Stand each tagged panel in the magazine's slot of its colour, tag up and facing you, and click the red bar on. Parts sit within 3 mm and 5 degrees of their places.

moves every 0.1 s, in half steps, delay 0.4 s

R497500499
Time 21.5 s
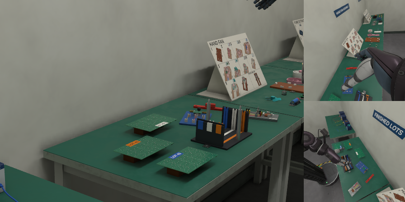C515 R594530727426562526549524584081t513490603i518589604m503590605r489590602l476588586e681495683

hold
Ri501500500r500491501l500498501
Rm501500500r500464495l502480506
R498498496i502500500m502500500r502447472l505455497
Rr502458456l506449473
Rr502482464l503470461
Rl501491470
Rl500500489
Rt500501500i500499500m500499500r500501496l501500496
R496514502496498506500t500512501i500485501m500488500
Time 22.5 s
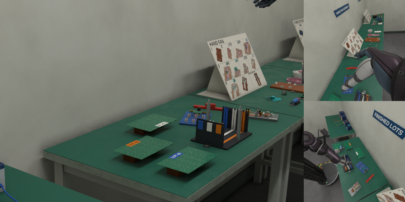C515 R594530727426562526549524584081t513490603i520589604m505590605r491534567l482534572e681495683

R495534504488496517500t500512501
R493560510476494530500t500514501i500488500m500488500
R493580514470494540500t500513500i500489500m500488500
R488598512464494547500t500512500i500488500m500488500
R482608508461496550500t500512500i500488500m500488500
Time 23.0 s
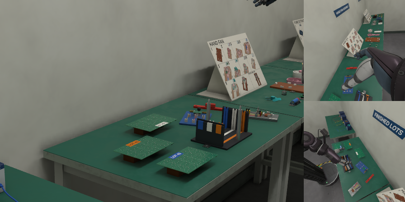C515 R594531727424561524548526584072t513497604i520579606m505582605r492534556l482532551e682498684

R473618499459500551500t500511500i500495500m500488500
R465622490457506550500t500508500i500495500m500495500
R452620480454510543500t500503500i500496500m500495500
R440612470451514533500t500505499i500496499m500496499l500500499
R428604462453518521500t502521493i499489497m500488496r500500498l500500498
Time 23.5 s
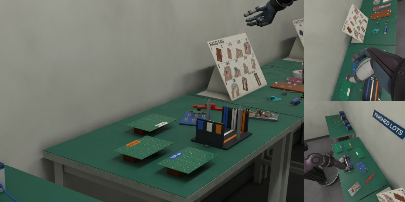C515 R590555729405529507525566571032t513517605i520561605m505562606r492534556l482532551e688516689

R419594456453524512500t501509498i499495499m500496499r500500499l500500499
R412584452455528503500t499494501i500503501m500503501r500500501
R409574449456530496500r500500501l500500501
R405568446461530491500t499492502i501504501
R402562443465530490500
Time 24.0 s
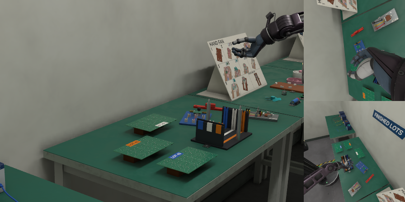C515 R577578724401506511510590542007t514532602i519552604m505552603r492534555l482533549e678535700

R402560439468532488500
R403556436470534487500
R405556435473536488500
R404556434475536487500e346526480
R408558432479538488500
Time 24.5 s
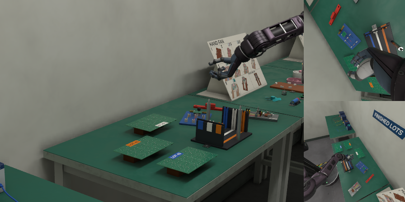C515 R555595712406517531520598506022t512522604i520557605m505557605r492534555l482533550e645541711

R410560431483540488500
R416570430486544489500
R424574433491546489500
R441574443495540489500
R461568458499530492500
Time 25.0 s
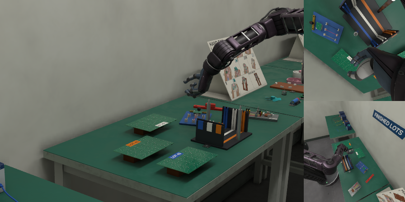C515 R532610698422534552527594479022t512522604i520557605m505557605r492534555l482533550e608549705

R480560476501518497500
R492550488502510499500
R500534496
hold
hold
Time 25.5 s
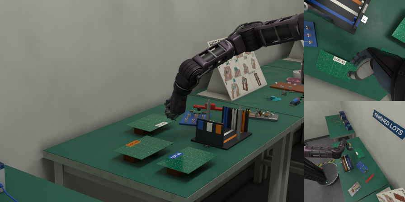C515 R518629685446543573525590465022t512522604i520557605m505557605r492534555l482533550e586562688

R501498497
hold
hold
hold
R501498497
hold
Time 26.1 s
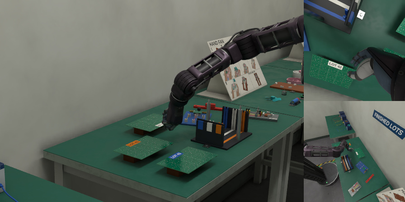C515 R518634685448543574525590465022t512522604i520557605m505557605r492534555l482533550e585565685

R501496497
hold
R501498497
hold
R501502497
R499514503
R495528509
R491540515
R489544520
R486536526501498502500
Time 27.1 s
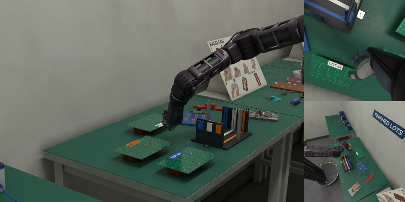C515 R518635686448543574525590465022t512522604i520557605m505557605r492534555l482533550e585565685

R479524531
R477512532
R477504528
R482500523
R488498517
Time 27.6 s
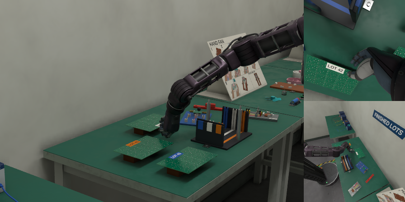C515 R514644692447542573525591466022t512522604i520557605m505557605r492534555l482533550e584570680

R493498510
hold
hold
Rt500502500i500499500m500499500
R501500497t500505500i500495500m500496500
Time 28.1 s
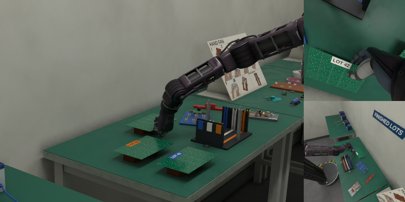C515 R510644697447542573525591465022t512522604i520557605m505557605r492534555l482533550e582571677

R500502500t500505500
Rt500505500i500495500m500495500
Rt500504500i500494500m500495500
Rt500504500i500494500m500495500
Rt500504500i500494500m500495500
Rt500504500i500494500m500495500
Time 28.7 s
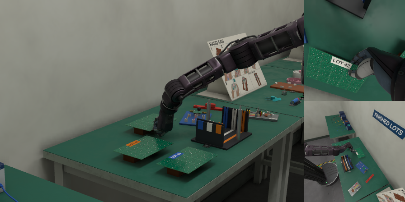C515 R510645697447542573524591465011t512528604i520551606m505552605r492534555l482533550e581571676

Rt501500500i499498500m500495500
Rt501509497i498494498m500496498
Rt503525488i496487493m499490493r500500498l500501498
Rt506539476i496483490m499485490l501500498
Rt507540473i495481488m498484489r500500497l501500498
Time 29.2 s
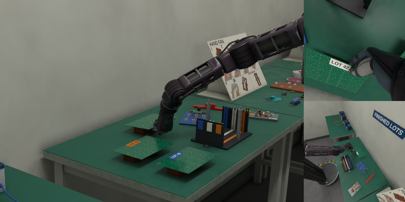C515 R510645697447542573524591465003t513529605i520545606m505546606r492534555l482533550e581571676

Rt507538475i496479488m499482488l501500498
R501498497502500499500r500500498
R501492497506500504500t506536476r500500498l500500498
R500486496513500509500r500500498l500500498
R503472497522500514500e505486515
R503458497525500517500r500500498l500501498
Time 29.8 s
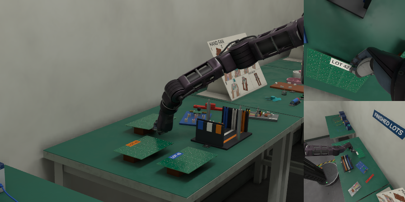C515 R510645697447542573524591466000t512534603i520545605m505546605r492534552l483533547e581571676

R501434497525500517500
R501416497519500513500
R502410499512500508500m499483489r500501499l500501499
R502424499
R501452497
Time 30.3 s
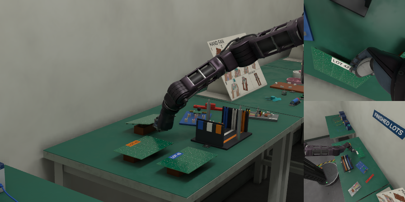C515 R510638697443526578516596479000t512533604i519544605m505545604r492534549l482534544e583568680

Rm499483490r500501499
hold
hold
Rr499501499l502498504
R501498497501500502500
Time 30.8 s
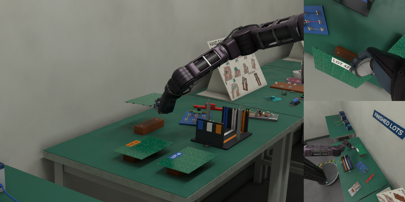C515 R510622697442518580511598486000t512533604i519544605m505545604r492535548l482535543e584560686

Rl502498504
Rl502497503
Rl502497503
Rl502498503
hold
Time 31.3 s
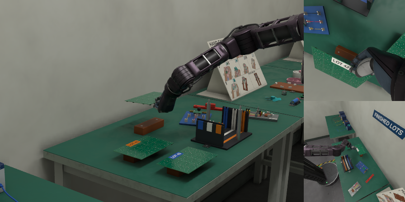C515 R510621697442518580511598486000t512533604i519544605m505545604r491536547l483533546e584560686

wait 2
R507490506488500503500
R513478514475502507500
R521466521459502512500
R525460526449502514500e563464562
R529454531442504517500e575462563
R530452533439504521500e581466558
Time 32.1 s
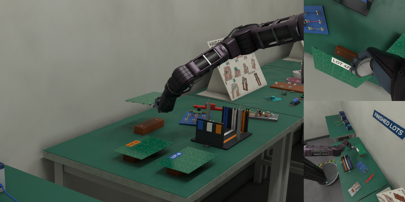C515 R510621698442521579509598481000t512533604i519544605m505545604r491536547l485529550e587559689

R535452533439506525500
R537450534440506527500
R540454530441508531500
R541458528442510533500
R544462524444514532500
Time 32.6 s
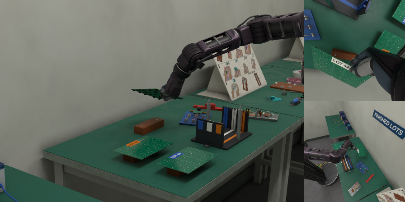C515 R517612704440545566496580441000t512533604i519544605m505545604r491536547l485529550e605551703

R545464521445516534500
R546468519445520534500
R547470516447524533500
R548472509448528530500
R548472505449530528500
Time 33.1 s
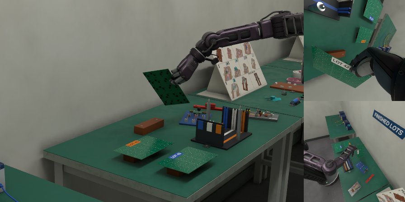C515 R526602711431556546474540412000t512533604i519544605m505545604r491536547l485529550e626550710

R547474503449534523500
R546474499449536519500
R540476495454538514500
R534476493458538510500
R533478491459540506500
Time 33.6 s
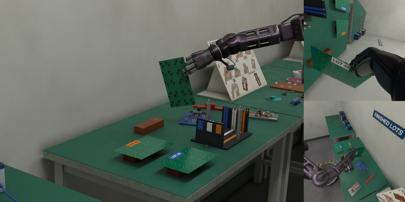C515 R538596714426556537450490414000t512533604i519544605m505545604r491536547l485529550e645552710

R534476489457542502500
R538476487453546499500
R538474487454546496500e544500487
R538476487452544495500e538498487
R539476489451542494500e536496488
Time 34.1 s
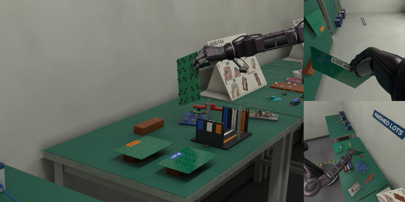C515 R547590714433563538428458444000t512533604i519544605m505545604r491536547l485529550e657552707

R539478489448540493500
R541480488448538491500
R543482489445534490500
R546486490442530489500
R546492490442528489500
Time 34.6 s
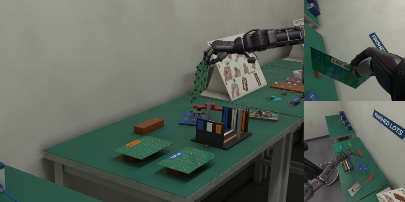C515 R557585711449580531415448494000t512533604i519544605m505545604r491536547l485529550e666551704

R546500490440526490500
R544512491441526491500
R542530492443524491500e525538473
R532548492457518493500
R515560495476510495500
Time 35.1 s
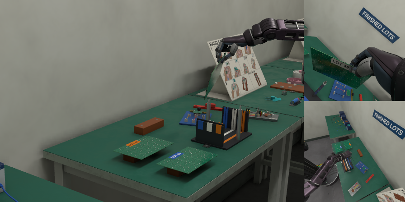C515 R569583708462592501415464539000t512533604i519544605m505545604r491536547l485529550e674554700

R503562497
R497552499
R497534499
R499516498
hold
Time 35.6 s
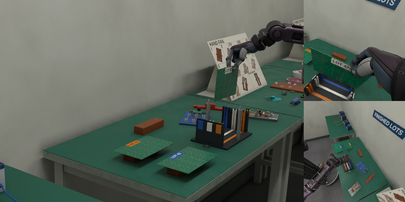C515 R577594705465590474421487560000t512533604i519544605m505545604r491536547l485529550e678561695

hold
hold
hold
R497500497
hold
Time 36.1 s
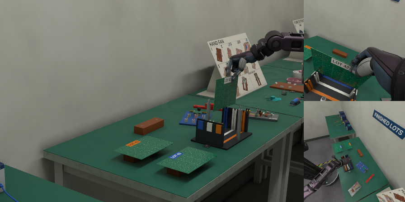C515 R577598706465590474421487560000t512533604i519544605m505545604r491536547l485529550e678562695

hold
R497500499
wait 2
R498504495500502500500
R497512493500504500500
R497518493
R498522496
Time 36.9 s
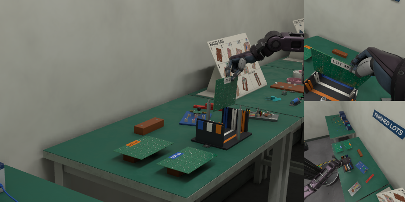C515 R577599706465590474421487560000t512533604i519544605m505545604r491536547l485529550e677562695

R499522498
R500520500
R501518502
R502516504502500499500
R500522500505500496500
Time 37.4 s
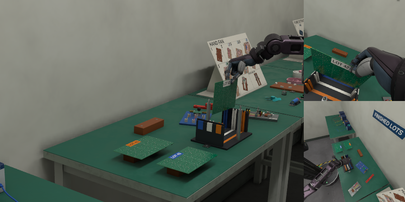C515 R576603705465590475422486561000t512533604i519544605m505545604r491536547l485529550e677564694

R497526493506500495500
R493534490506500495500
R493540490
R494548492504500498500e492522493
R497554493e491524491
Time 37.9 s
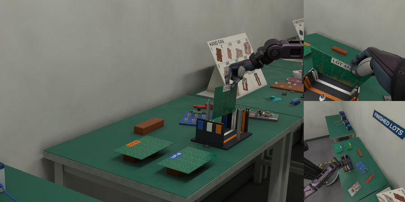C515 R577608705466591477422487561000t512533604i519544605m505545604r491536547l485529550e676566694

R498552496
R498546496
R497534499
R499524498
R499512498
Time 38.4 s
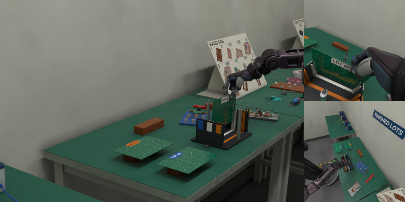C515 R576620704468592479422486561000t512533604i519544605m505545604r491536547l485529550e674572692

hold
hold
hold
hold
hold
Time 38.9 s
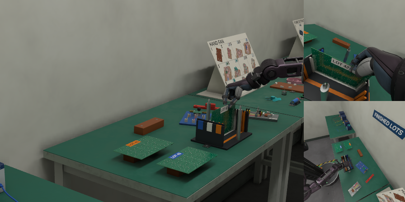C515 R576625704468592479422486561000t512533604i519544605m505545604r491536547l485529550e674575690

R500500500
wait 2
Rt502521490i498489495m499491495l500500501
Rt499500500i500499500m500499500l500501500
Rt500498500i500502500m500502500l501500500
Rt500497500i500504500m501504500l501500500
Rt500495500i500508500m500507500r500500501l500501500
Rt500495500i500507500r500500503
Rt500497500i500504500r500499503
Rr500498505l500501500
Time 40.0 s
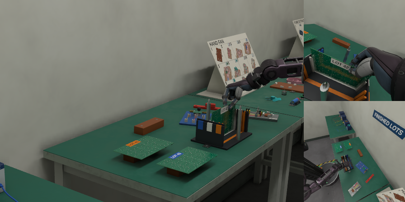C515 R576625704468592479422486561004t513530604i520547606m505547604r491536547l484529551e674575691

R499498498r500499503
R499496498r500500503l500501500
R499492498r500500502l500501500
R499488498
R499482498r500500501l500501500
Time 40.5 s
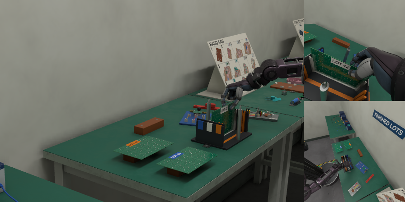C515 R576625704468592479422486561015t513526604i520553606m505553605r491535552l483531551e674575691

R497474499r500500501
R497466497
R499460498l500501499
R499454498r500499501
R499448498
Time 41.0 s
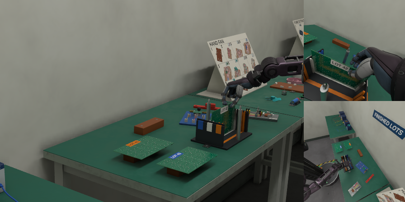C515 R576621704467592479422486561015t513526604i520553606m505553605r491535554l482532551e674573691

R498458496
R499476498
R497492499
hold
hold
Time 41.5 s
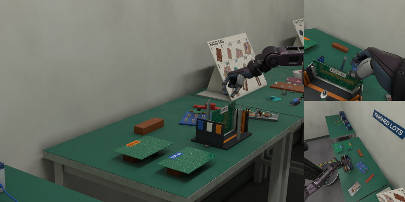C515 R576611704468592479422486561015t513526604i520553606m505553605r491534555l482533550e675568694

B501500501
B507498510
B518494526
B530490544
B539488557
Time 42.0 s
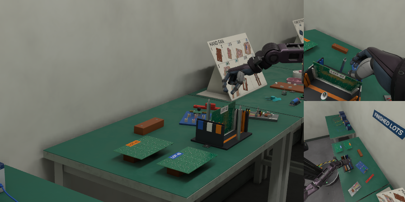C515 R575610704468592479422486561015t513526604i520553606m505553605r491534555l482533550e675567694

B544488564
B543488562
B537489555
B528492541
B515495523
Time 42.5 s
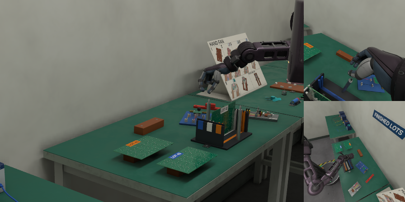C515 R539611702472592473412486545015t513526604i520553606m505553605r491534555l482533550e644567709

hold
hold
hold
hold
hold
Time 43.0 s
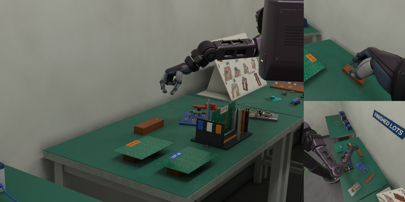C515 R520611697475592471408486536015t513526604i520553606m505553605r491534555l482533550e619567716

hold
hold
hold
R498494496490506493500t500496501i500504500m500504501
R495490498478512486500
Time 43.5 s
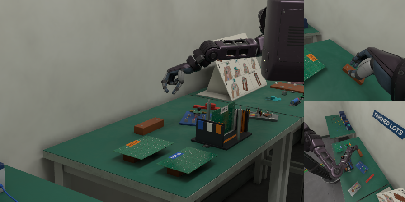C515 R521611697475592471408486536015t513526604i520553606m505553605r491534555l482533550e619567716

R491484500468518477500t500497500
R490482498461524472500i500501500
R489482494456528470500
R488484492455532468500
R489486490457536467500
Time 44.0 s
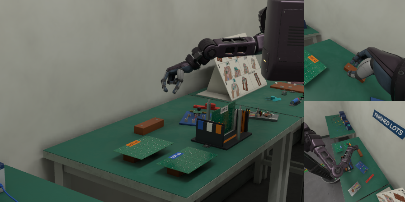C515 R520608697481589459411502545022t512522605i520557606m505557606r491534555l482533550e616565718

R490490487457540467500e465470514
R491496484457542469500e467474510
R492502482460544470500e472486506
R492508477460546470500e478508499
R490514474463548471500
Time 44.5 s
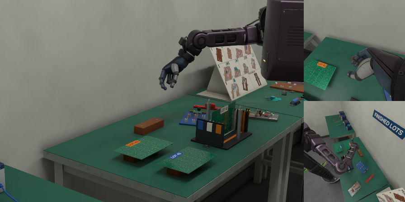C515 R518605694487575435429540559022t512522604i520557606m505557606r491534555l482533550e607558722

R489522472463548471500
R489530470465548472500
R490538467466550469500
R490544467468550468500
R489552470473548468500
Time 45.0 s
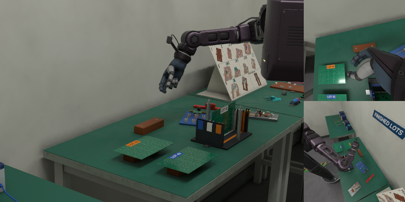C515 R516607689475555420467573560022t512522604i520557606m505557606r491534555l482533550e601559721

R489560472475546469500
R491566480480538474500
R494564487486526480500
R499556492
R500544496498506495500
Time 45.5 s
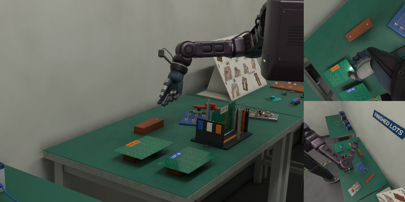C515 R512618682454543422511590543022t512522604i520557606m505557606r491534555l482533550e597573716

R501526497
hold
hold
hold
R496516495
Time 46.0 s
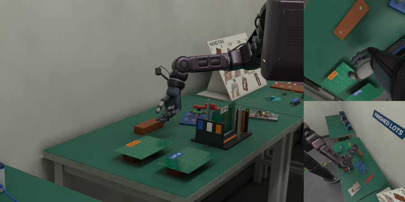C515 R511630680449542425524591535022t512522604i520557606m505557606r491534555l482533550e595580711

R491536491
R489550485
R488554483503500501500
R483550477
R478542470
R475526465
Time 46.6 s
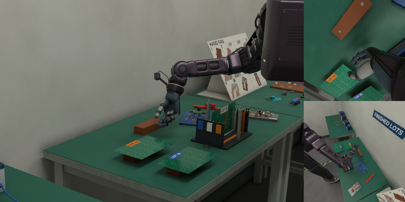C515 R510637679449542425524591535022t512522604i520557606m505557606r491534555l482533550e593584709

R475512463
R478502466
R483500472
R490498483
hold
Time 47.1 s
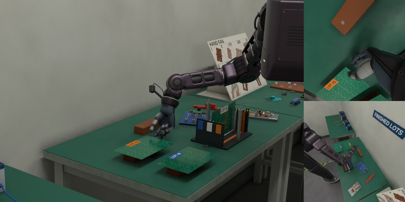C515 R505645672449543425524590536022t512522604i520557606m505557606r491534555l482533550e588590702

hold
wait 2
Rt500505500i500494500m500494500
hold
Rt500505500i500494499m500494499
Rt500504500i500494499m500494499
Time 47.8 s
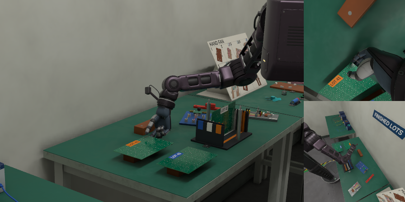C515 R503644669449543425524590536022t512522604i520557606m505557606r491534555l482533550e586592700

Rt500504500i500495500m500494500
Rt500504500i500496500
Rt500504500i500496500m500499500
Rt500501500i500496500m500498499
Rt502516494i498493497m500491495r500500499l500500499
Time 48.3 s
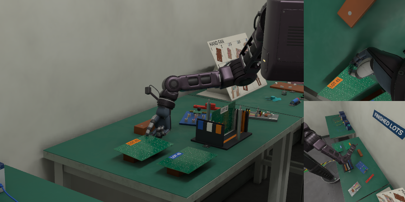C515 R503645669449543425524590536006t513529604i520548605m505548605r491534555l482533550e586592700

Rt504531484i496487493m499484491r500500497l500500498
R501500497498500501500t506539474i495482489m498480487
R501494497494500505500t506537475i496481489r500500498l501500498
R502488499486500508500t506536476i496479488m498480487r500500498l501501498
R500476500480500514500t506535477r500500498
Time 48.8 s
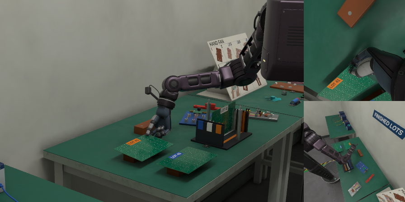C515 R503644669449543425524590536000t513532604i519545605m506545605r491534554l482533549e586592700

R501464502476500515500r500500498l500500498
R500440500477500517500
R502418499480500514500t506536476i496481490m498481488r500500498l500500498
R501400497487500510500
R501396497494500505500
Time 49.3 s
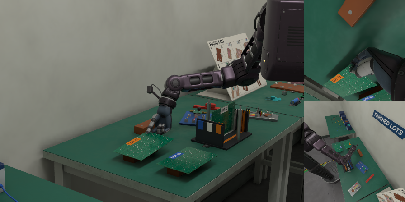C515 R503640669446529421517596524000t513533604i519544605m505544605r492534551l482534546e589592701

R499396498496500502500t506537475m498482489r500501499l500501499
R499400498
R499410498
R501426497
R501454497r500501499l500500499
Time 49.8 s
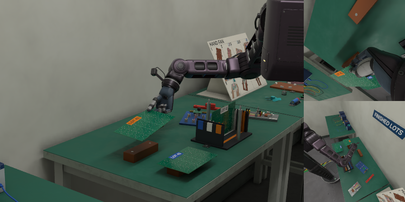C515 R503617669444518419510598515000t513532604i519543604m505544604r492534549l482534544e592585708

hold
hold
hold
Rm498483490r500501499l502498504
hold
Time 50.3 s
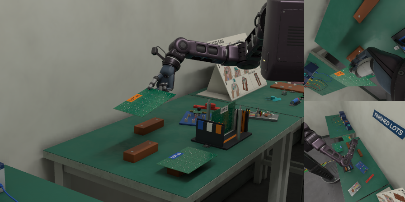C515 R503603669444518419510598514000t513532604i519543604m505544604r492535547l481535543e591579712

Rl502498504
Rl502498503
Rl502498503
Rl502498503
hold
hold
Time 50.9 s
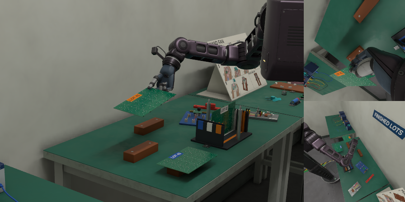C515 R503603669444517419510598514000t512532604i519543604m505544604r492536547l484531548e591579712

hold
B499499497
B496494487
B492487472
B488480457
B485475445
B482472435
B480469429
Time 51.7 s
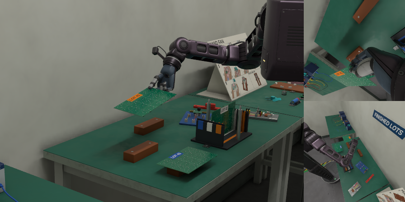C515 R505603673442518420511598514000t512532604i519543604m505544604r492536547l485530550e597579715

B479468426
B479468426
B479469429
B481472436
B485476446
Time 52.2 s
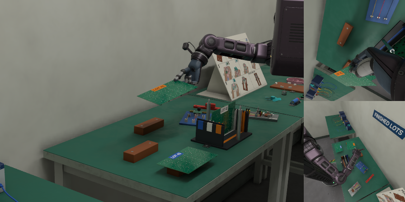C515 R534603709426517435513598511000t512532604i519543604m505544604r492536547l485530550e635579729

B489481458
B492487471
B496494486
hold
hold
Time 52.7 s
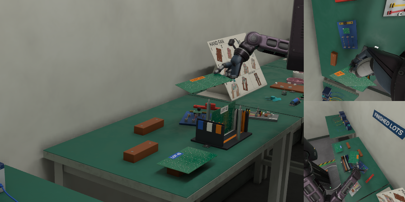C515 R572603738413517454515599508000t512532604i519543604m505544604r492536547l485530550e672579734

hold
hold
hold
hold
hold
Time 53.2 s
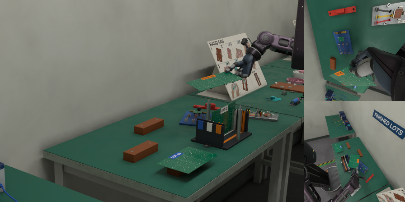C515 R578603741411518458516598508000t512532604i519543604m505544604r492536547l485530550e676579734

R492494486510500508500
R485488476523498516500
R479482463536496526500
R477478458543494531500
R477476453548492538500
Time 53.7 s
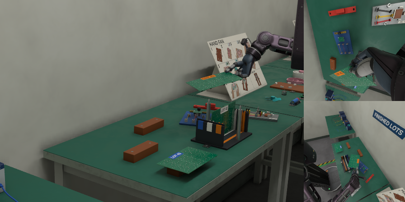C515 R578603742411517458515598508000t512532604i519543604m505544604r492536547l485530550e677579734

R479474454549490541500
R486472454548488544500
R493470455547486545500
R504470456547482545500
R513468457547478545500
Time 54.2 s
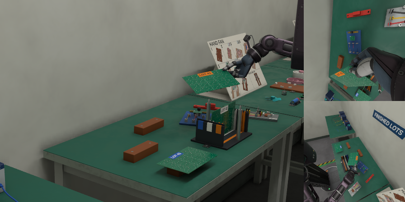C515 R573598733410509458491591539000t512532604i519543604m505544604r492536547l485530550e681585728

R526466455547476545500
R536468453544474544500
R546474455540472545500
R552484459537472547500e514370579
R554508469533472544500e495404562
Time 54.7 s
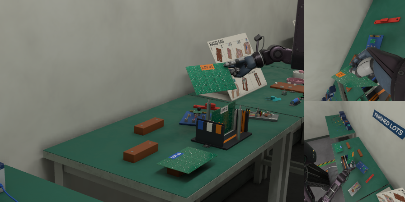C515 R575589721417495444451555568000t512532604i519543604m505544604r492536547l485530550e689585722

R551530472530470537500
R533550481520478524500
R515560489
R502556495
R497546497
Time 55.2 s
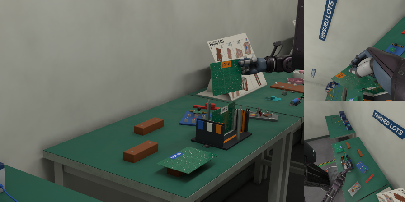C515 R586588712434489426425515565000t513532604i519543605m505544604r492536547l485530550e692564735

R497526497
R497510499
hold
hold
hold
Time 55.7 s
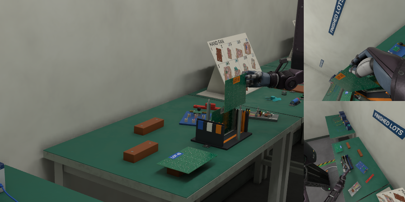C515 R590601710440489421420505560000t513532604i519544605m505544604r492536547l485530550e690571733

hold
R499502498501502502500
R501504497502502504500
R501504497501504506500
R501504497501504506500
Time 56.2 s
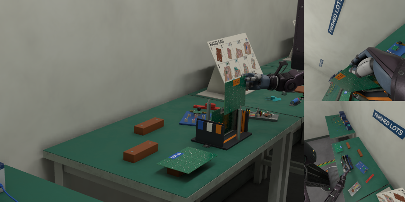C515 R590601710440489421420505560000t513532604i519544605m505544604r492536547l485530550e690571733

R501504497501504506500
R501506497501504506500
R499514498
R499522498
R499526498
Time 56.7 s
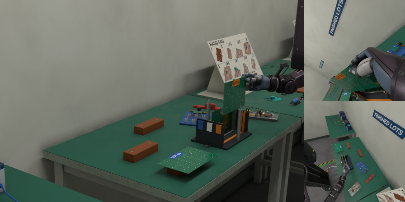C515 R590602710438487422422502562000t513532604i519544605m505544604r492536547l485530550e690573731

R499522498
R501518502
R502516505502500499500
R500520500503500497500
R496524495506500495500
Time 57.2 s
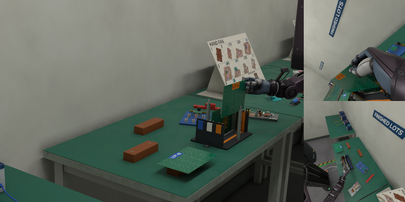C515 R591606710438486423422500563000t513532604i519544605m505544604r492536547l485530550e689577729

R494530492
R494536492505500498500
R495546494
R498554495
R497554497
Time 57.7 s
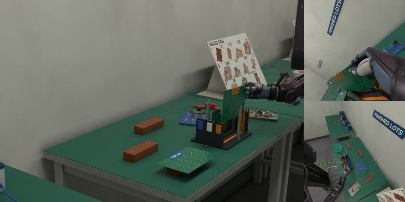C515 R591611710437489423422500563000t513532604i519544605m505544604r492536547l485530550e688579728

R498548496
R498536496
R499524498
R497512499
R499504498501500497500
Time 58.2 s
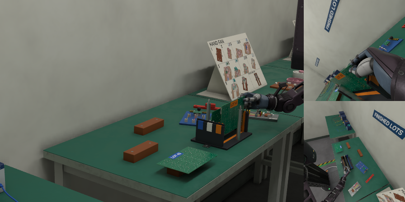C515 R590623709437491423422499563000t513532604i519544605m505543604r492536547l485530550e684586725

R499500498
hold
hold
Rt502521491i498490496m499491496l500500501
Rt499500500i500499500m500499500l500501500
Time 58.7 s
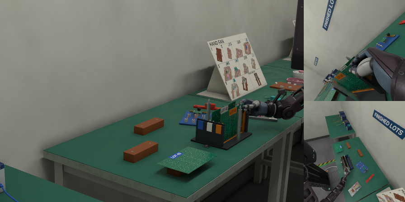C515 R590627709437492423422499563000t513532604i519544605m505543604r492536547l485530550e683588724

Rt500498500i500502500m500502500l500500499
Rt500497500i500504500m500504500l501500500
Rt500496499i500507500m500508500r500500501l500501500
Rt500496500i501507500r500498505l499501500
Rt500498500i501504500r500499504l499501501
Rr500498506l499501500
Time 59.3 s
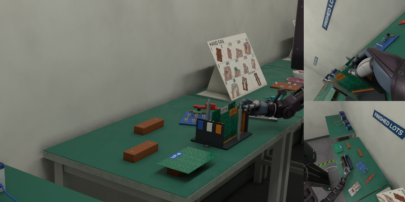C515 R590627709437492423422500563005t512529604i519546605m505546605r492536547l484530550e683588724

R497498499m500501501l500501500
R497496499m500502501r500499504l500501500
R497492499l500501500
R499488498i500501500
R499478498l500501500
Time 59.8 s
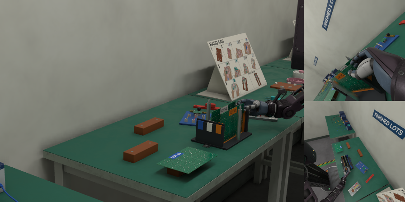C515 R590627709437492423422500563014t512526604i520552605m505552605r492534553l482531550e683588724

R499464498
R497446499
R497430497499498498500
R481420487496494486500
R455420468491484467500m500499500
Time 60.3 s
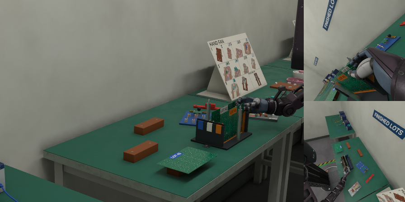C515 R590622709437492423422500563015t512526604i520553605m505553605r492534555l482533550e684585725

R430432448490480449500
R418454436490484439500
R411476428494490437500
R406488422493490435500
R404498418494488437500e351500534
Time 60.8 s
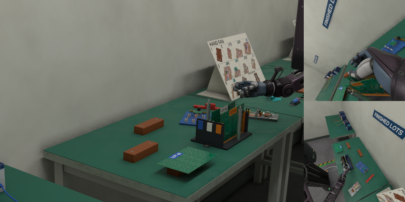C515 R581605702444502417419522555014t512526604i520553605m505553605r492534555l482533550e684573734

R405508416493484435500
R406514413493482435500
R409518414495482434500
R414522416499484435500
R419528418501488434500e330482445
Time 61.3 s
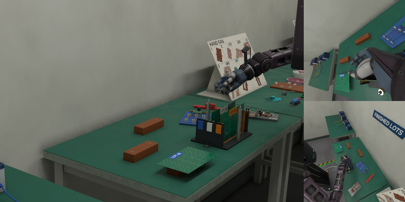C515 R561604685457520412435560546014t512526604i520553605m505552605r492534555l482533550e654572743

R429534420504492432500
R439544429507496433500
R453552440507500442500
R470560459507502457500
R485560476506502473500
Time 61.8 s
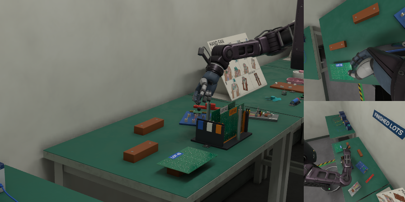C515 R542611666483534408472588538014t512526604i520553605m505552605r492534555l482533550e613569734

R495554489
R498538496503500497500
R501520497502500499500
hold
hold
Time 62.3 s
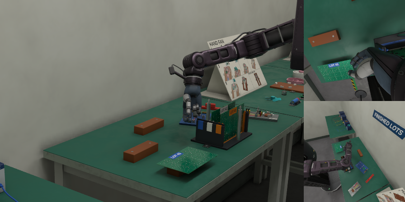C515 R535624657496542409501591542014t512526604i520553605m505552605r492534555l482533550e597572717

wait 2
R499514494t500496500i500504500m500504500
R500532489
R501546482500502500500
R501552482
R500554485
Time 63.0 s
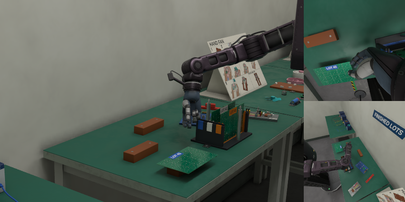C515 R535627657496542409502591542015t512526604i520553605m505553605r492534555l482533550e596573715

R500554485
R500546476
R500534465e490510469
R499518459
R499506459
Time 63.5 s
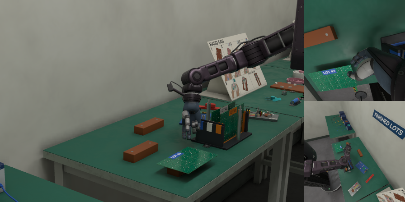C515 R535638654496542409502591542022t512522604i520557605m505556605r492534555l482533550e596579709

R499500463
R499500470
hold
R500500491
hold
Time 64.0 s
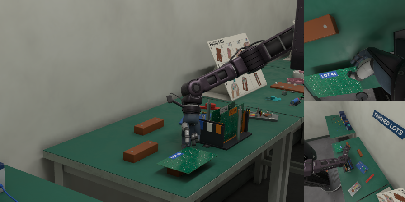C515 R534644645496542409502591542022t512522604i520557605m505556605r492534555l482533550e594581702

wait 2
Rt500505500i500496500m500495500
hold
Ri500496500m500495500
Rt500504500i500496500m500494499
Ri500496500m500494499
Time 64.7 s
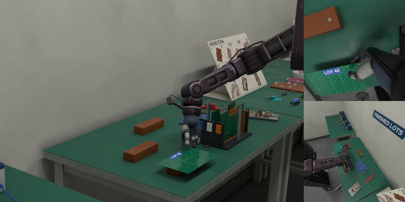C515 R534644642496542409502591542020t512523604i520556605m505555605r492534555l482533550e593581700

Rt500504500i500496500m500495500
Rt500504500i500496500m500496500
Rt500501500i500496500m500501500
Rt500499500i500496500
Ri500495500
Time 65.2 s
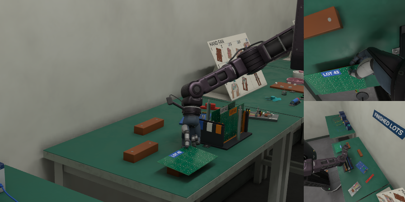C515 R534644642496542409502591542007t512529604i520549605m505547605r492534555l482533550e593581701

Rt501508498i499497499m500496498
Rt503524490i497491495m499488494r500500498l500500498
Rt505536479i496484491m499483490
Rt506538476i496481489m499481488r500500497l501500498
R502496499496500502500t507535477i496480489l501500498
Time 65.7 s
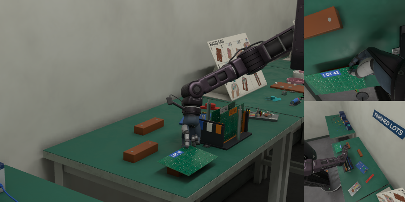C515 R534644642496542409502591542005t512529605i520544606m505548605r492534555l482533550e593581701

R500490500489500500500m499480488r500500498
R500482500480500500500r500500498l500500498
R500472500472500502500t506534478r500500498l500500498
R500452500470500502500
R501426502475498503500t506535477i495481489m498482488r500500498l500500498
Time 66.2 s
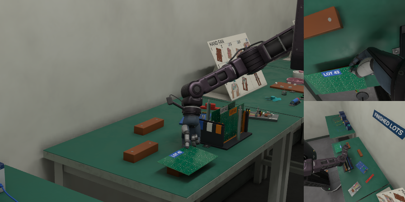C515 R534644642495541409502591541000t512534603i519545605m505546605r492533552l483533547e594582701

R502408499481498502500
R502398499489500500500t505536476m498484490r499501498l500501498
R501396497e494458540
R499398498497500499500e490452535
R501406497t505537476i496483490r500501499l500501499
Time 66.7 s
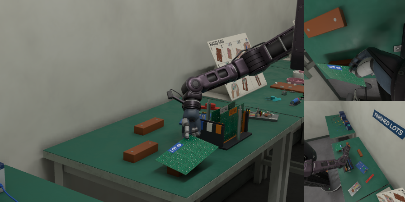C515 R534630643496520402500598520000t513532604i520543604m505544603r492533549l482533544e597582707

R501416497
R502442499
R502470499
hold
Rr500501500
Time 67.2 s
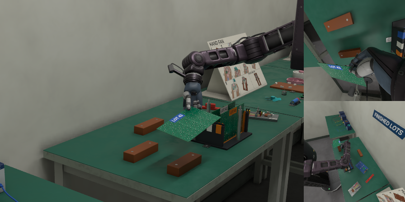C515 R534608642495518402501598518000t513532604i519544604m506544603r492535547l482534543e595572715

hold
hold
hold
R500500496
hold
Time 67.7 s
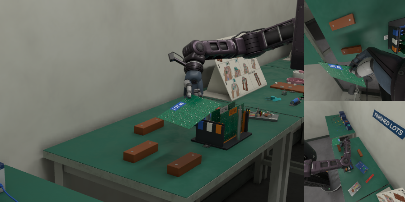C515 R534602643496518402501598518000t513532604i519544604m506544603r492536547l482535543e595570716

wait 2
Rt504537476l502498504
hold
Rl501498504
Ri497483491l501498504
Rl502498503
Rl502498503
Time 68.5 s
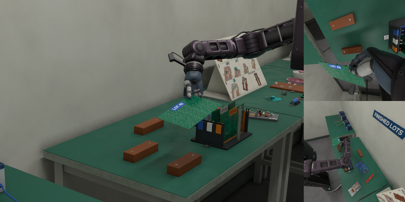C515 R534603642496518402501598518000t513532604i519544604m506544603r492536547l483533544e595570716

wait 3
R510494513507502510500
R518490529514504522500
R529484549525506535500
R534482561529506544500
R540480574531506550500
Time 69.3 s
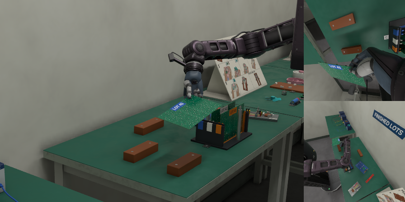C515 R534603642495518402500598518000t513532604i519544604m506544603r492536547l484530550e595570717

R543478581531504554500
R547476589528502558500e599482574
R550474591525498559500
R550472596522494558500
R552470600521490556500
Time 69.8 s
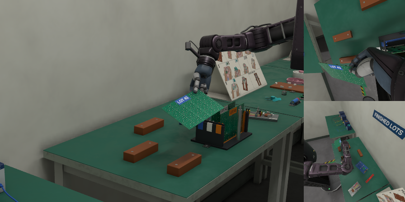C515 R542599659480536409467585541000t513532604i519544604m506544603r492536547l484530550e610565734

R551470602519488553500
R551468602520486550500e630456531
R552468600519486546500e620442523
R553466599519486542500
R553470592519492537500
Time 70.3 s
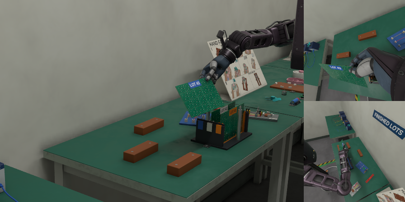C515 R553593681466540415434554552000t513532604i519544604m506544603r492536547l484530550e640561747

R552472586520496535500
R547490569519504529500
R536506550516510521500
R527524532513512514500
R522528525513512509500
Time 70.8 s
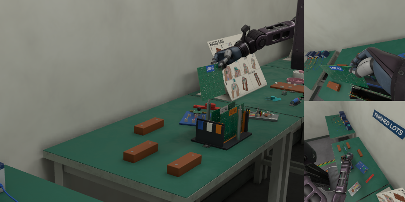C515 R565586705460541418415518550000t513532604i519544604m506544603r492536547l484530550e666547750

R516542517510510507500
R508554507
R502556499
R499546498
R498528496
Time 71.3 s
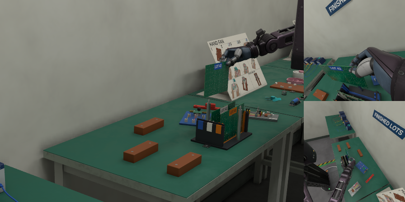C515 R573589717448544427418499558000t513533604i519544604m506544603r492536547l484530550e678552746

R499512498
hold
hold
hold
hold
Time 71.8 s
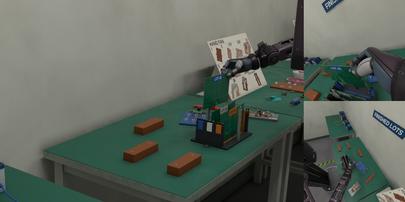C515 R574599717447544428419498559000t513533604i519544604m506544603r492536547l484530550e678559744

R498498496
hold
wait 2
R498508496499498503500
R498516495497496503500
R497520497
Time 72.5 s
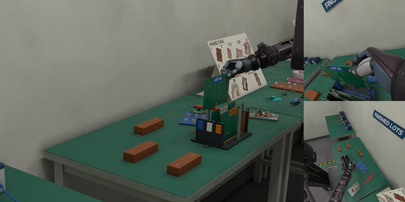C515 R574599717447545428419498559000t513533604i519544604m506544603r492536547l484530550e678559744

R498520496
R499522498
R501520497
R503518501
R503518503502500499500
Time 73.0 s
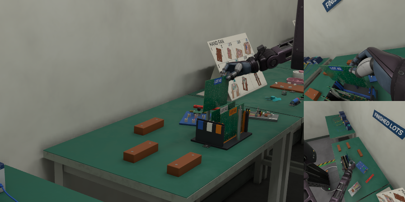C515 R573602717447543427418497557000t513533604i519544604m506544603r492536547l484530550e676560745

R500520500503500497500
R496522495505500496500
R494530492506500495500
R494538492
R496548491504500498500
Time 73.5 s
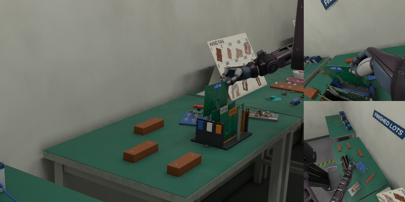C515 R574607718448543427418497557000t513533604i519544604m506544603r492536547l484530550e675562744

R497554493
R498552495502500499500
R498546496
R499534498
R501524497
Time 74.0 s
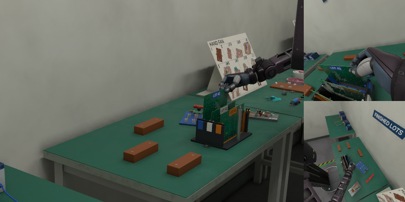C515 R573616716449547428418497557000t513533604i519544604m506544603r492536547l484530550e673568742

R499512498
R499504498
hold
hold
hold
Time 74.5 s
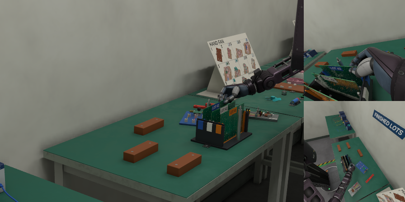C515 R573626716449548428418497557000t513533604i519544604m506544603r492536547l484530550e671572741

Rt503529484i498487494m498488493l500500501
Rt500511496i499495498m499496498l500499500
Rt500499500i499501500m500501500l500500499
Rt499497500i499503500m500503500l501500500
Rt500496499i500505500m500505500l500501500
Rt500495500i500507500m500507501r500500503
Rt500497500r500499503
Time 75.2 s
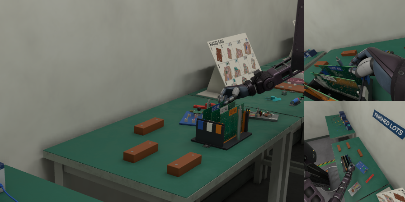C515 R573626716449548429418497557000t513531604i520544605m506544604r492536547l484529550e670572741

Ri500503501r500498506l500501500
R499498498
R499496498r500500503l500501500
R499494498m499500501r500500502l500501500
R499490498i501500500
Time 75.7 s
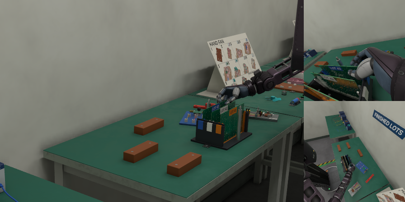C515 R573626716449548429418497557014t513526604i519552605m506552604r492535550l483530550e670572741

R499484498l500501500
R498472496r500500501
R498458496
R499440498l500501500
R500426504500502496500
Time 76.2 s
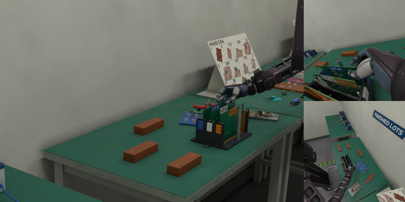C515 R573624716449548429418498557014t513526604i520552606m505552605r492534555l483531550e671572741

R498420529503512477500
R498424558504522461500e504414529
R501442585505532454500e498418525
R507464602506540455500
R512488609507544462500
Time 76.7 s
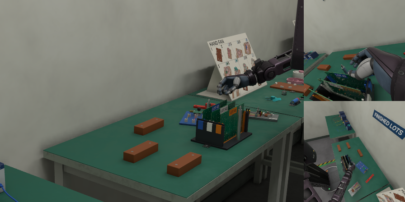C515 R573612717449549429418499558014t513526604i520552606m505552605r492534555l482533550e674563744

R514502614509546465500
R516514613511548471500
R514524610514550472500
R514534610516552473500
R515542605519554474500
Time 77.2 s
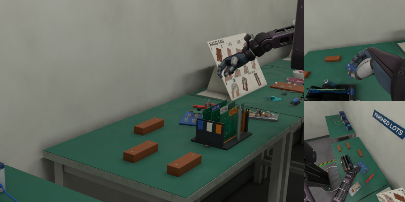C515 R574603740451569447443521580014t513526604i520552606m505552605r492534555l482533550e674551748

R511552598522556477500
R506562592525556478500
R498574578526554480500e424548497
R491582563524548480500
R483580541518536485500
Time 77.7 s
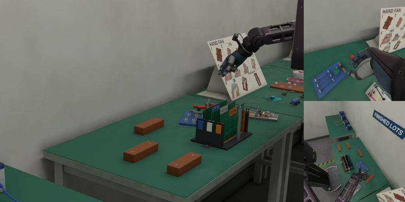C515 R578610768453585477487519597014t513526604i520552606m505552605r492534555l482533550e667555748

R479572522512522492500
R482556508
R486544502504502498500
R491524500
hold
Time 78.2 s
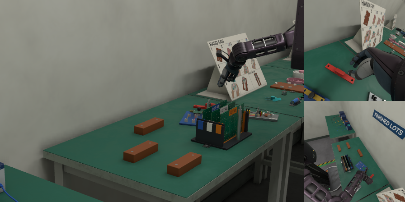C515 R577630786463593509527501596014t513526604i520552606m505552605r492534555l482533550e649566746

hold
hold
hold
R496512500t500494501i500507500m500507500
R489526500t500491501i500510500m500510500
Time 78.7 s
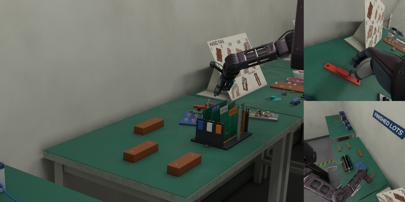C515 R575635787464593511528500596014t513526604i520552606m505552605r492534555l482533550e645570744

R483538501
R483540501500502500500
R485538500
R487532501
R489526500
R492520501
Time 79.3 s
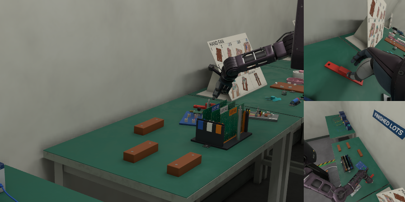C515 R572642787464593511528500596032t513517605i520562606m505562605r492534555l482533550e641574742

R495512498
hold
hold
hold
hold
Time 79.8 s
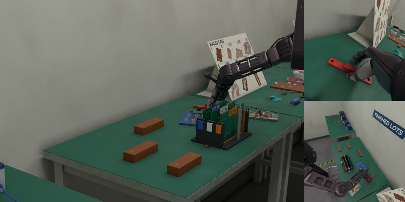C515 R570648788464593511529500596033t513517605i520562606m505562606r492534555l482533550e635577739

hold
R502498499
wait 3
Rt501508500i497494500m498494500
Rt501516500i498492501m498491502
Ri499492501m499491502
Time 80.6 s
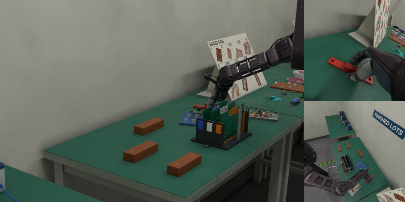C515 R570648788464593511529500596033t513517605i520562606m505562606r492534555l482533550e635577739

Ri500492500m500489499
Rt501509498i499490499m500487497
R499498498t501513496i499490498m501486495
Rt501517494i499489498
Rt500519493i499488496
Rt499521492
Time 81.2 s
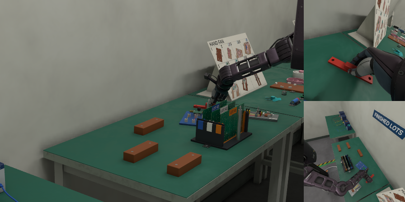C515 R570648788464593511529500596012t513528606i518553607m503552608r492534555l482533550e635577739

Rt499525490i499488496
hold
hold
R501480497e509484511
R501458497
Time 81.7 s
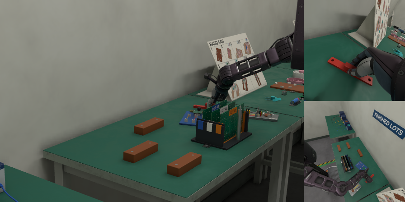C515 R570648788464593511529500596011t513528606i518551607m504551608r492534555l482533550e635577739

R501434497
R501422497
R501420497500498500500
R499428498
R499454498
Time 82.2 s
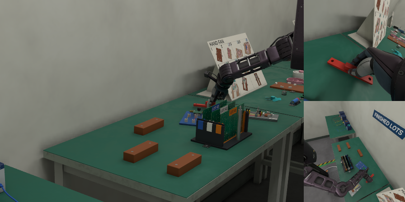C515 R570643788464593511529500596011t512528605i518552607m504551608r492534555l482533550e638573742

hold
hold
hold
hold
R499492478502488505500
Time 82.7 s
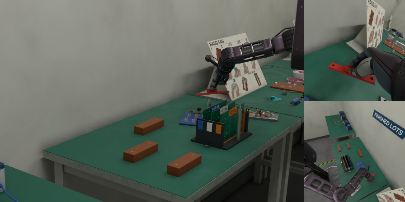C515 R570628788464593511528500596008t510531605i518548606m504553608r492534555l482533550e642568745

R497486455507474510500
R498478433511460515500e561486510
R498474418513450518500e568482509
R498470404512442521500
R499468400512438521500
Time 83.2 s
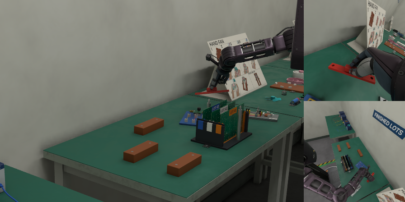C515 R569627785461592509521499598007t510531605i518548606m504553609r492534555l482533550e646568746

R499464400512436521500
R499462400512434521500
R499462402509434520500
R500462403509434520500
R500460408508432518500
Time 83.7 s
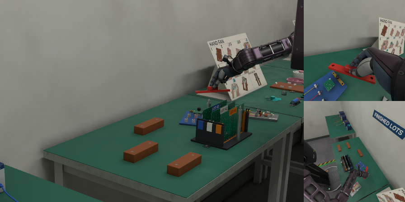C515 R568620763445583496476488596007t510531605i518548606m504553609r492534555l482533550e662564747

R499460410507432516500
R500460417505432515500
R500462421503432516500
R499464430502432514500
R500466436500432515500
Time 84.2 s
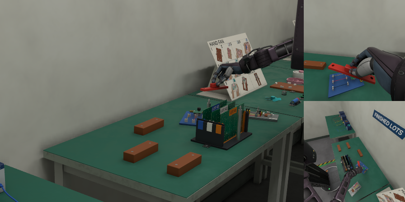C515 R569610737443575468429473565007t510531605i518548606m504553609r492534555l482533550e671559746

R499466439501432513500e468482512
R499468439501430508500e459488512
R497468440504430505500e447488513
R498470442505432502500
R498472442506432499500
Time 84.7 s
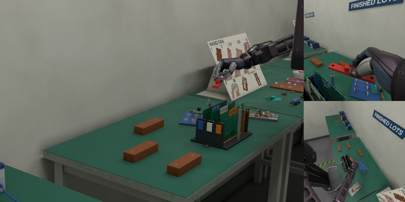C515 R569602721458570443410464523007t510531605i518548606m504553609r492534555l482533550e669555748

R499476444509432496500
R498482446513432494500
R497490449515434493500
R498504452516436493500
R498518457515440493500
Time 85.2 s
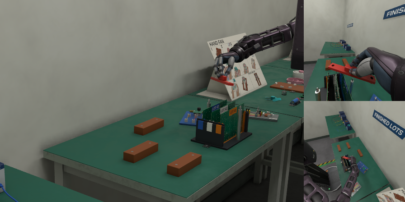C515 R570595706498574432415464463007t510531605i518548606m504553609r492534555l482533550e654552751

R500540471511458495500
R499556483505478498500
R501558493504492498500
R503546497
R501528497
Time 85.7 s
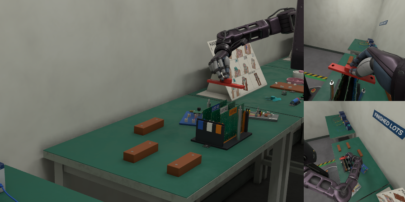C515 R571598697529579447438473426007t510531605i518548606m504553609r492534555l482533550e633551749

hold
hold
hold
R500506500499502503500
R498514501
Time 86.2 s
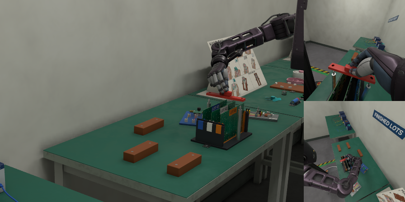C515 R571608697532580449440475424007t510531605i518548606m504553609r492534555l482533550e630556747

R498516501
R499514498
R501512497
R501512497
R501512497
R499512498
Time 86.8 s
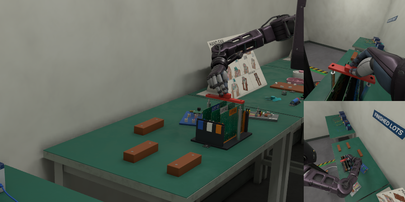C515 R571611697530580448440474424007t510531605i518548606m504553609r492534555l482533550e630558746

R498512496
R498510496
R501506497
hold
R501500497
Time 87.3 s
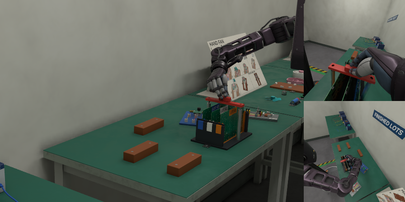C515 R571614697530580448440474424007t510531605i518548606m504553609r492534555l482533550e629560745

hold
hold
hold
R499494498
R499486498
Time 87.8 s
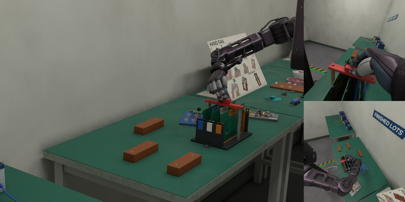C515 R571615697530580448440474424007t510531605i518548606m504553609r492534555l482533550e629560745

R501480497
R501478497
R501478497498500501500
R499478498
R499482498
R501486497
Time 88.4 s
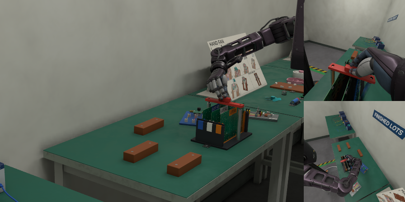C515 R571613697530580448440474424007t510531605i518548606m504553609r492534555l482533550e629559746

R501492497
hold
hold
R501506497502500499500
R503512497
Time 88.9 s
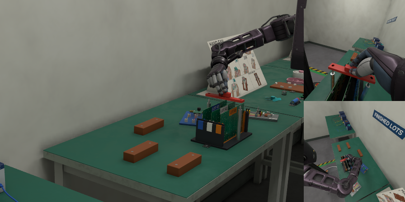C515 R571608697530580447440473425007t510531605i518548606m504553609r492534555l482533550e630557746

R503516497
R501514497
R499512498
R499512498
R501512497
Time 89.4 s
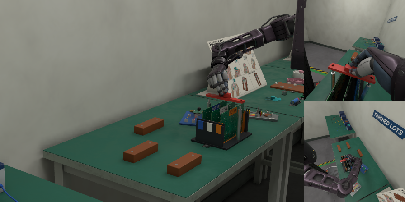C515 R571611697530580448440474424007t510531605i518548606m504553609r492534555l482533550e630558746

R500512496
R500512496503500501500
R499510498
R501506497
hold
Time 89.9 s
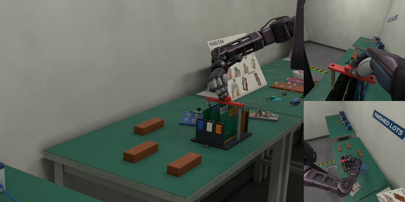C515 R571614697530580448440474425007t510531605i518548606m504553609r492534555l482533550e629559745

hold
hold
R499494498
R499486498
R499480498
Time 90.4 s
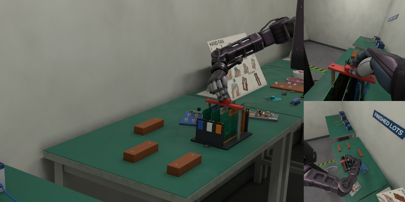C515 R571615697530580449440474424007t510531605i518548606m504553609r492534555l482533550e629560745

R501478497
R501478497
R501478497
R501482497
R499486498
R499492498
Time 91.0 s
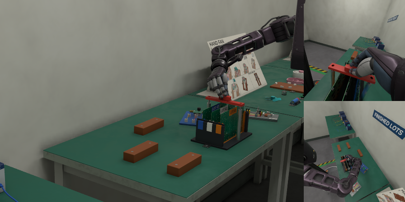C515 R571611697530580449440474424007t510531605i518548606m504553609r492534555l482533550e630558746

hold
hold
hold
hold
hold
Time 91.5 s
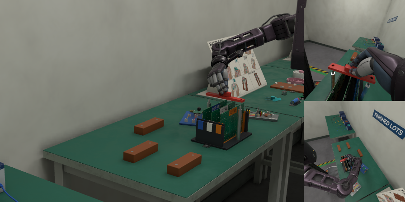C515 R571608697530580449440474424007t510531605i518548606m504553609r492534555l482533550e630556747

R500500496
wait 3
R501506497497500499500
R501514497
R501516497
R499514498
R499514498
R501512497
R501512497
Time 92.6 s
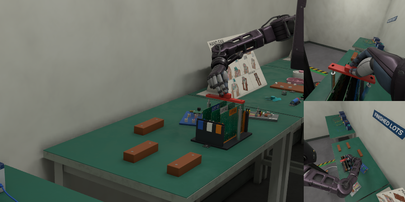C515 R571611697530580448440473425007t510531605i518548606m504553609r492534555l482533550e630558746

R501512497
R501512497
R501510497
R501508497
hold
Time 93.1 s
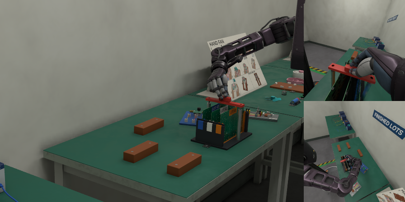C515 R571614697530580448440473425007t510531605i518548606m504553609r492534555l482533550e629560745

hold
hold
R500504496
R500510496
R500518496
R500524496
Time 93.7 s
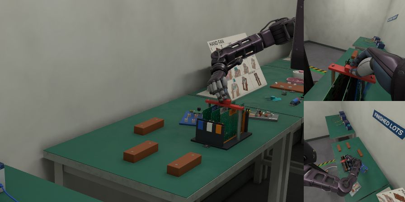C515 R571616697530580448440473425007t510531605i518548606m504553609r492534555l482533550e629561745

R500530496t498503499
R502534495t498504499
R502536495t498506499i499492497
R504532498504498498500t499511498
R496502502500500500500t499517496i499494498
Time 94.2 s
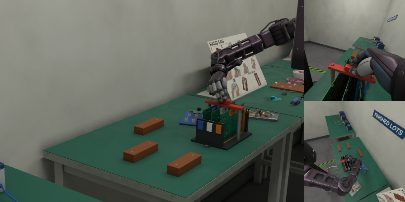C515 R571616697530579447440472425008t512531605i518549607m504553608r492534555l482533550e628562744

Rt500521493
hold
Rt498509496
Rt499511494
R497502499t499514493
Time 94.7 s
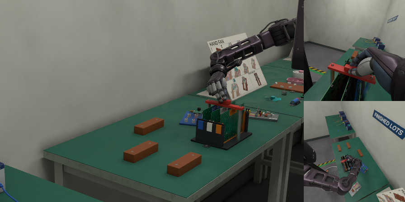C515 R570616697530579446441471425009t511529606i518548606m504552608r492534555l482533550e628562744

Rt500520491
R498500501t501525489
R498498501t502529488i499494498
R497494499
R497492499
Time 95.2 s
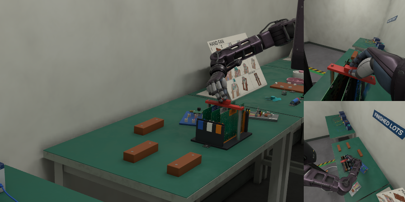C515 R570616697530579446440471425008t511528604i518547606m504551608r492534555l482533550e628562744

hold
hold
Rt502519492i499495498m500491496
Rt500506498i500499499m500497499
Rt500499500i500501500m500501500
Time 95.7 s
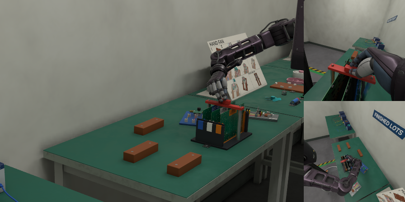C515 R571616697530579446440472425008t510530605i518548606m504552608r492534555l482533550e629562744

Rt500497500i500504500m500503500
Rt500496499i499507500m500506499
Rt501491499i500510500m501508498
Rt502492500i502507500m501504498
Rt502497500m501501498
Rm501499499
Rm501499499
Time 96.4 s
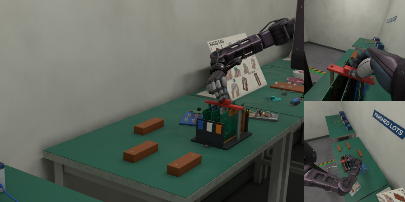C515 R570615697530579446440472425021t510523604i517554606m504558607r492534555l482533550e628561745

hold
R501492497m500499500
R501480497
R501464497
R500450496
R500432496
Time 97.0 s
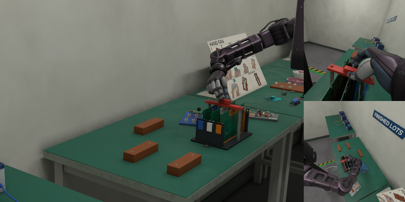C515 R570615697530579446440472425026t512520604i519558606m505558605r492534555l482533550e629561745

R499420498
R499412498
R501416497
R501426497
R501442497
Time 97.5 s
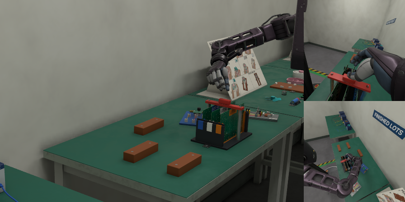C515 R570602697530579447440472425025t512520604i519558606m505558605r492534555l482533550e631554747

R501466497
hold
R498496496
hold
hold
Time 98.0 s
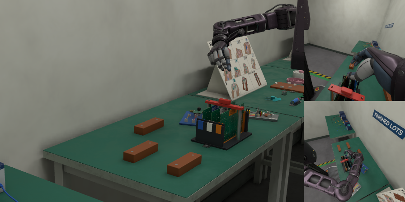C515 R570586697530579447440472425025t512520604i519558606m505558605r492534555l482533550e633546749

R501500497
hold
hold
hold
hold
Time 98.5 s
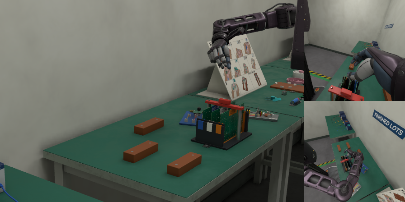C515 R570586697530579446440472425025t512520604i519558606m505558605r492534555l482533550e633546749

hold
hold
hold
hold
hold
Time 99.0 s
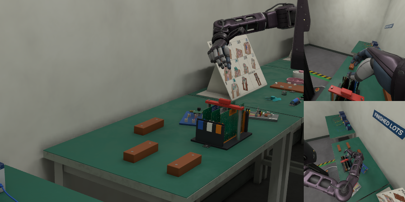C515 R570586697530579446440472425025t512520604i519558606m505558605r492534555l482533550e633546749

done
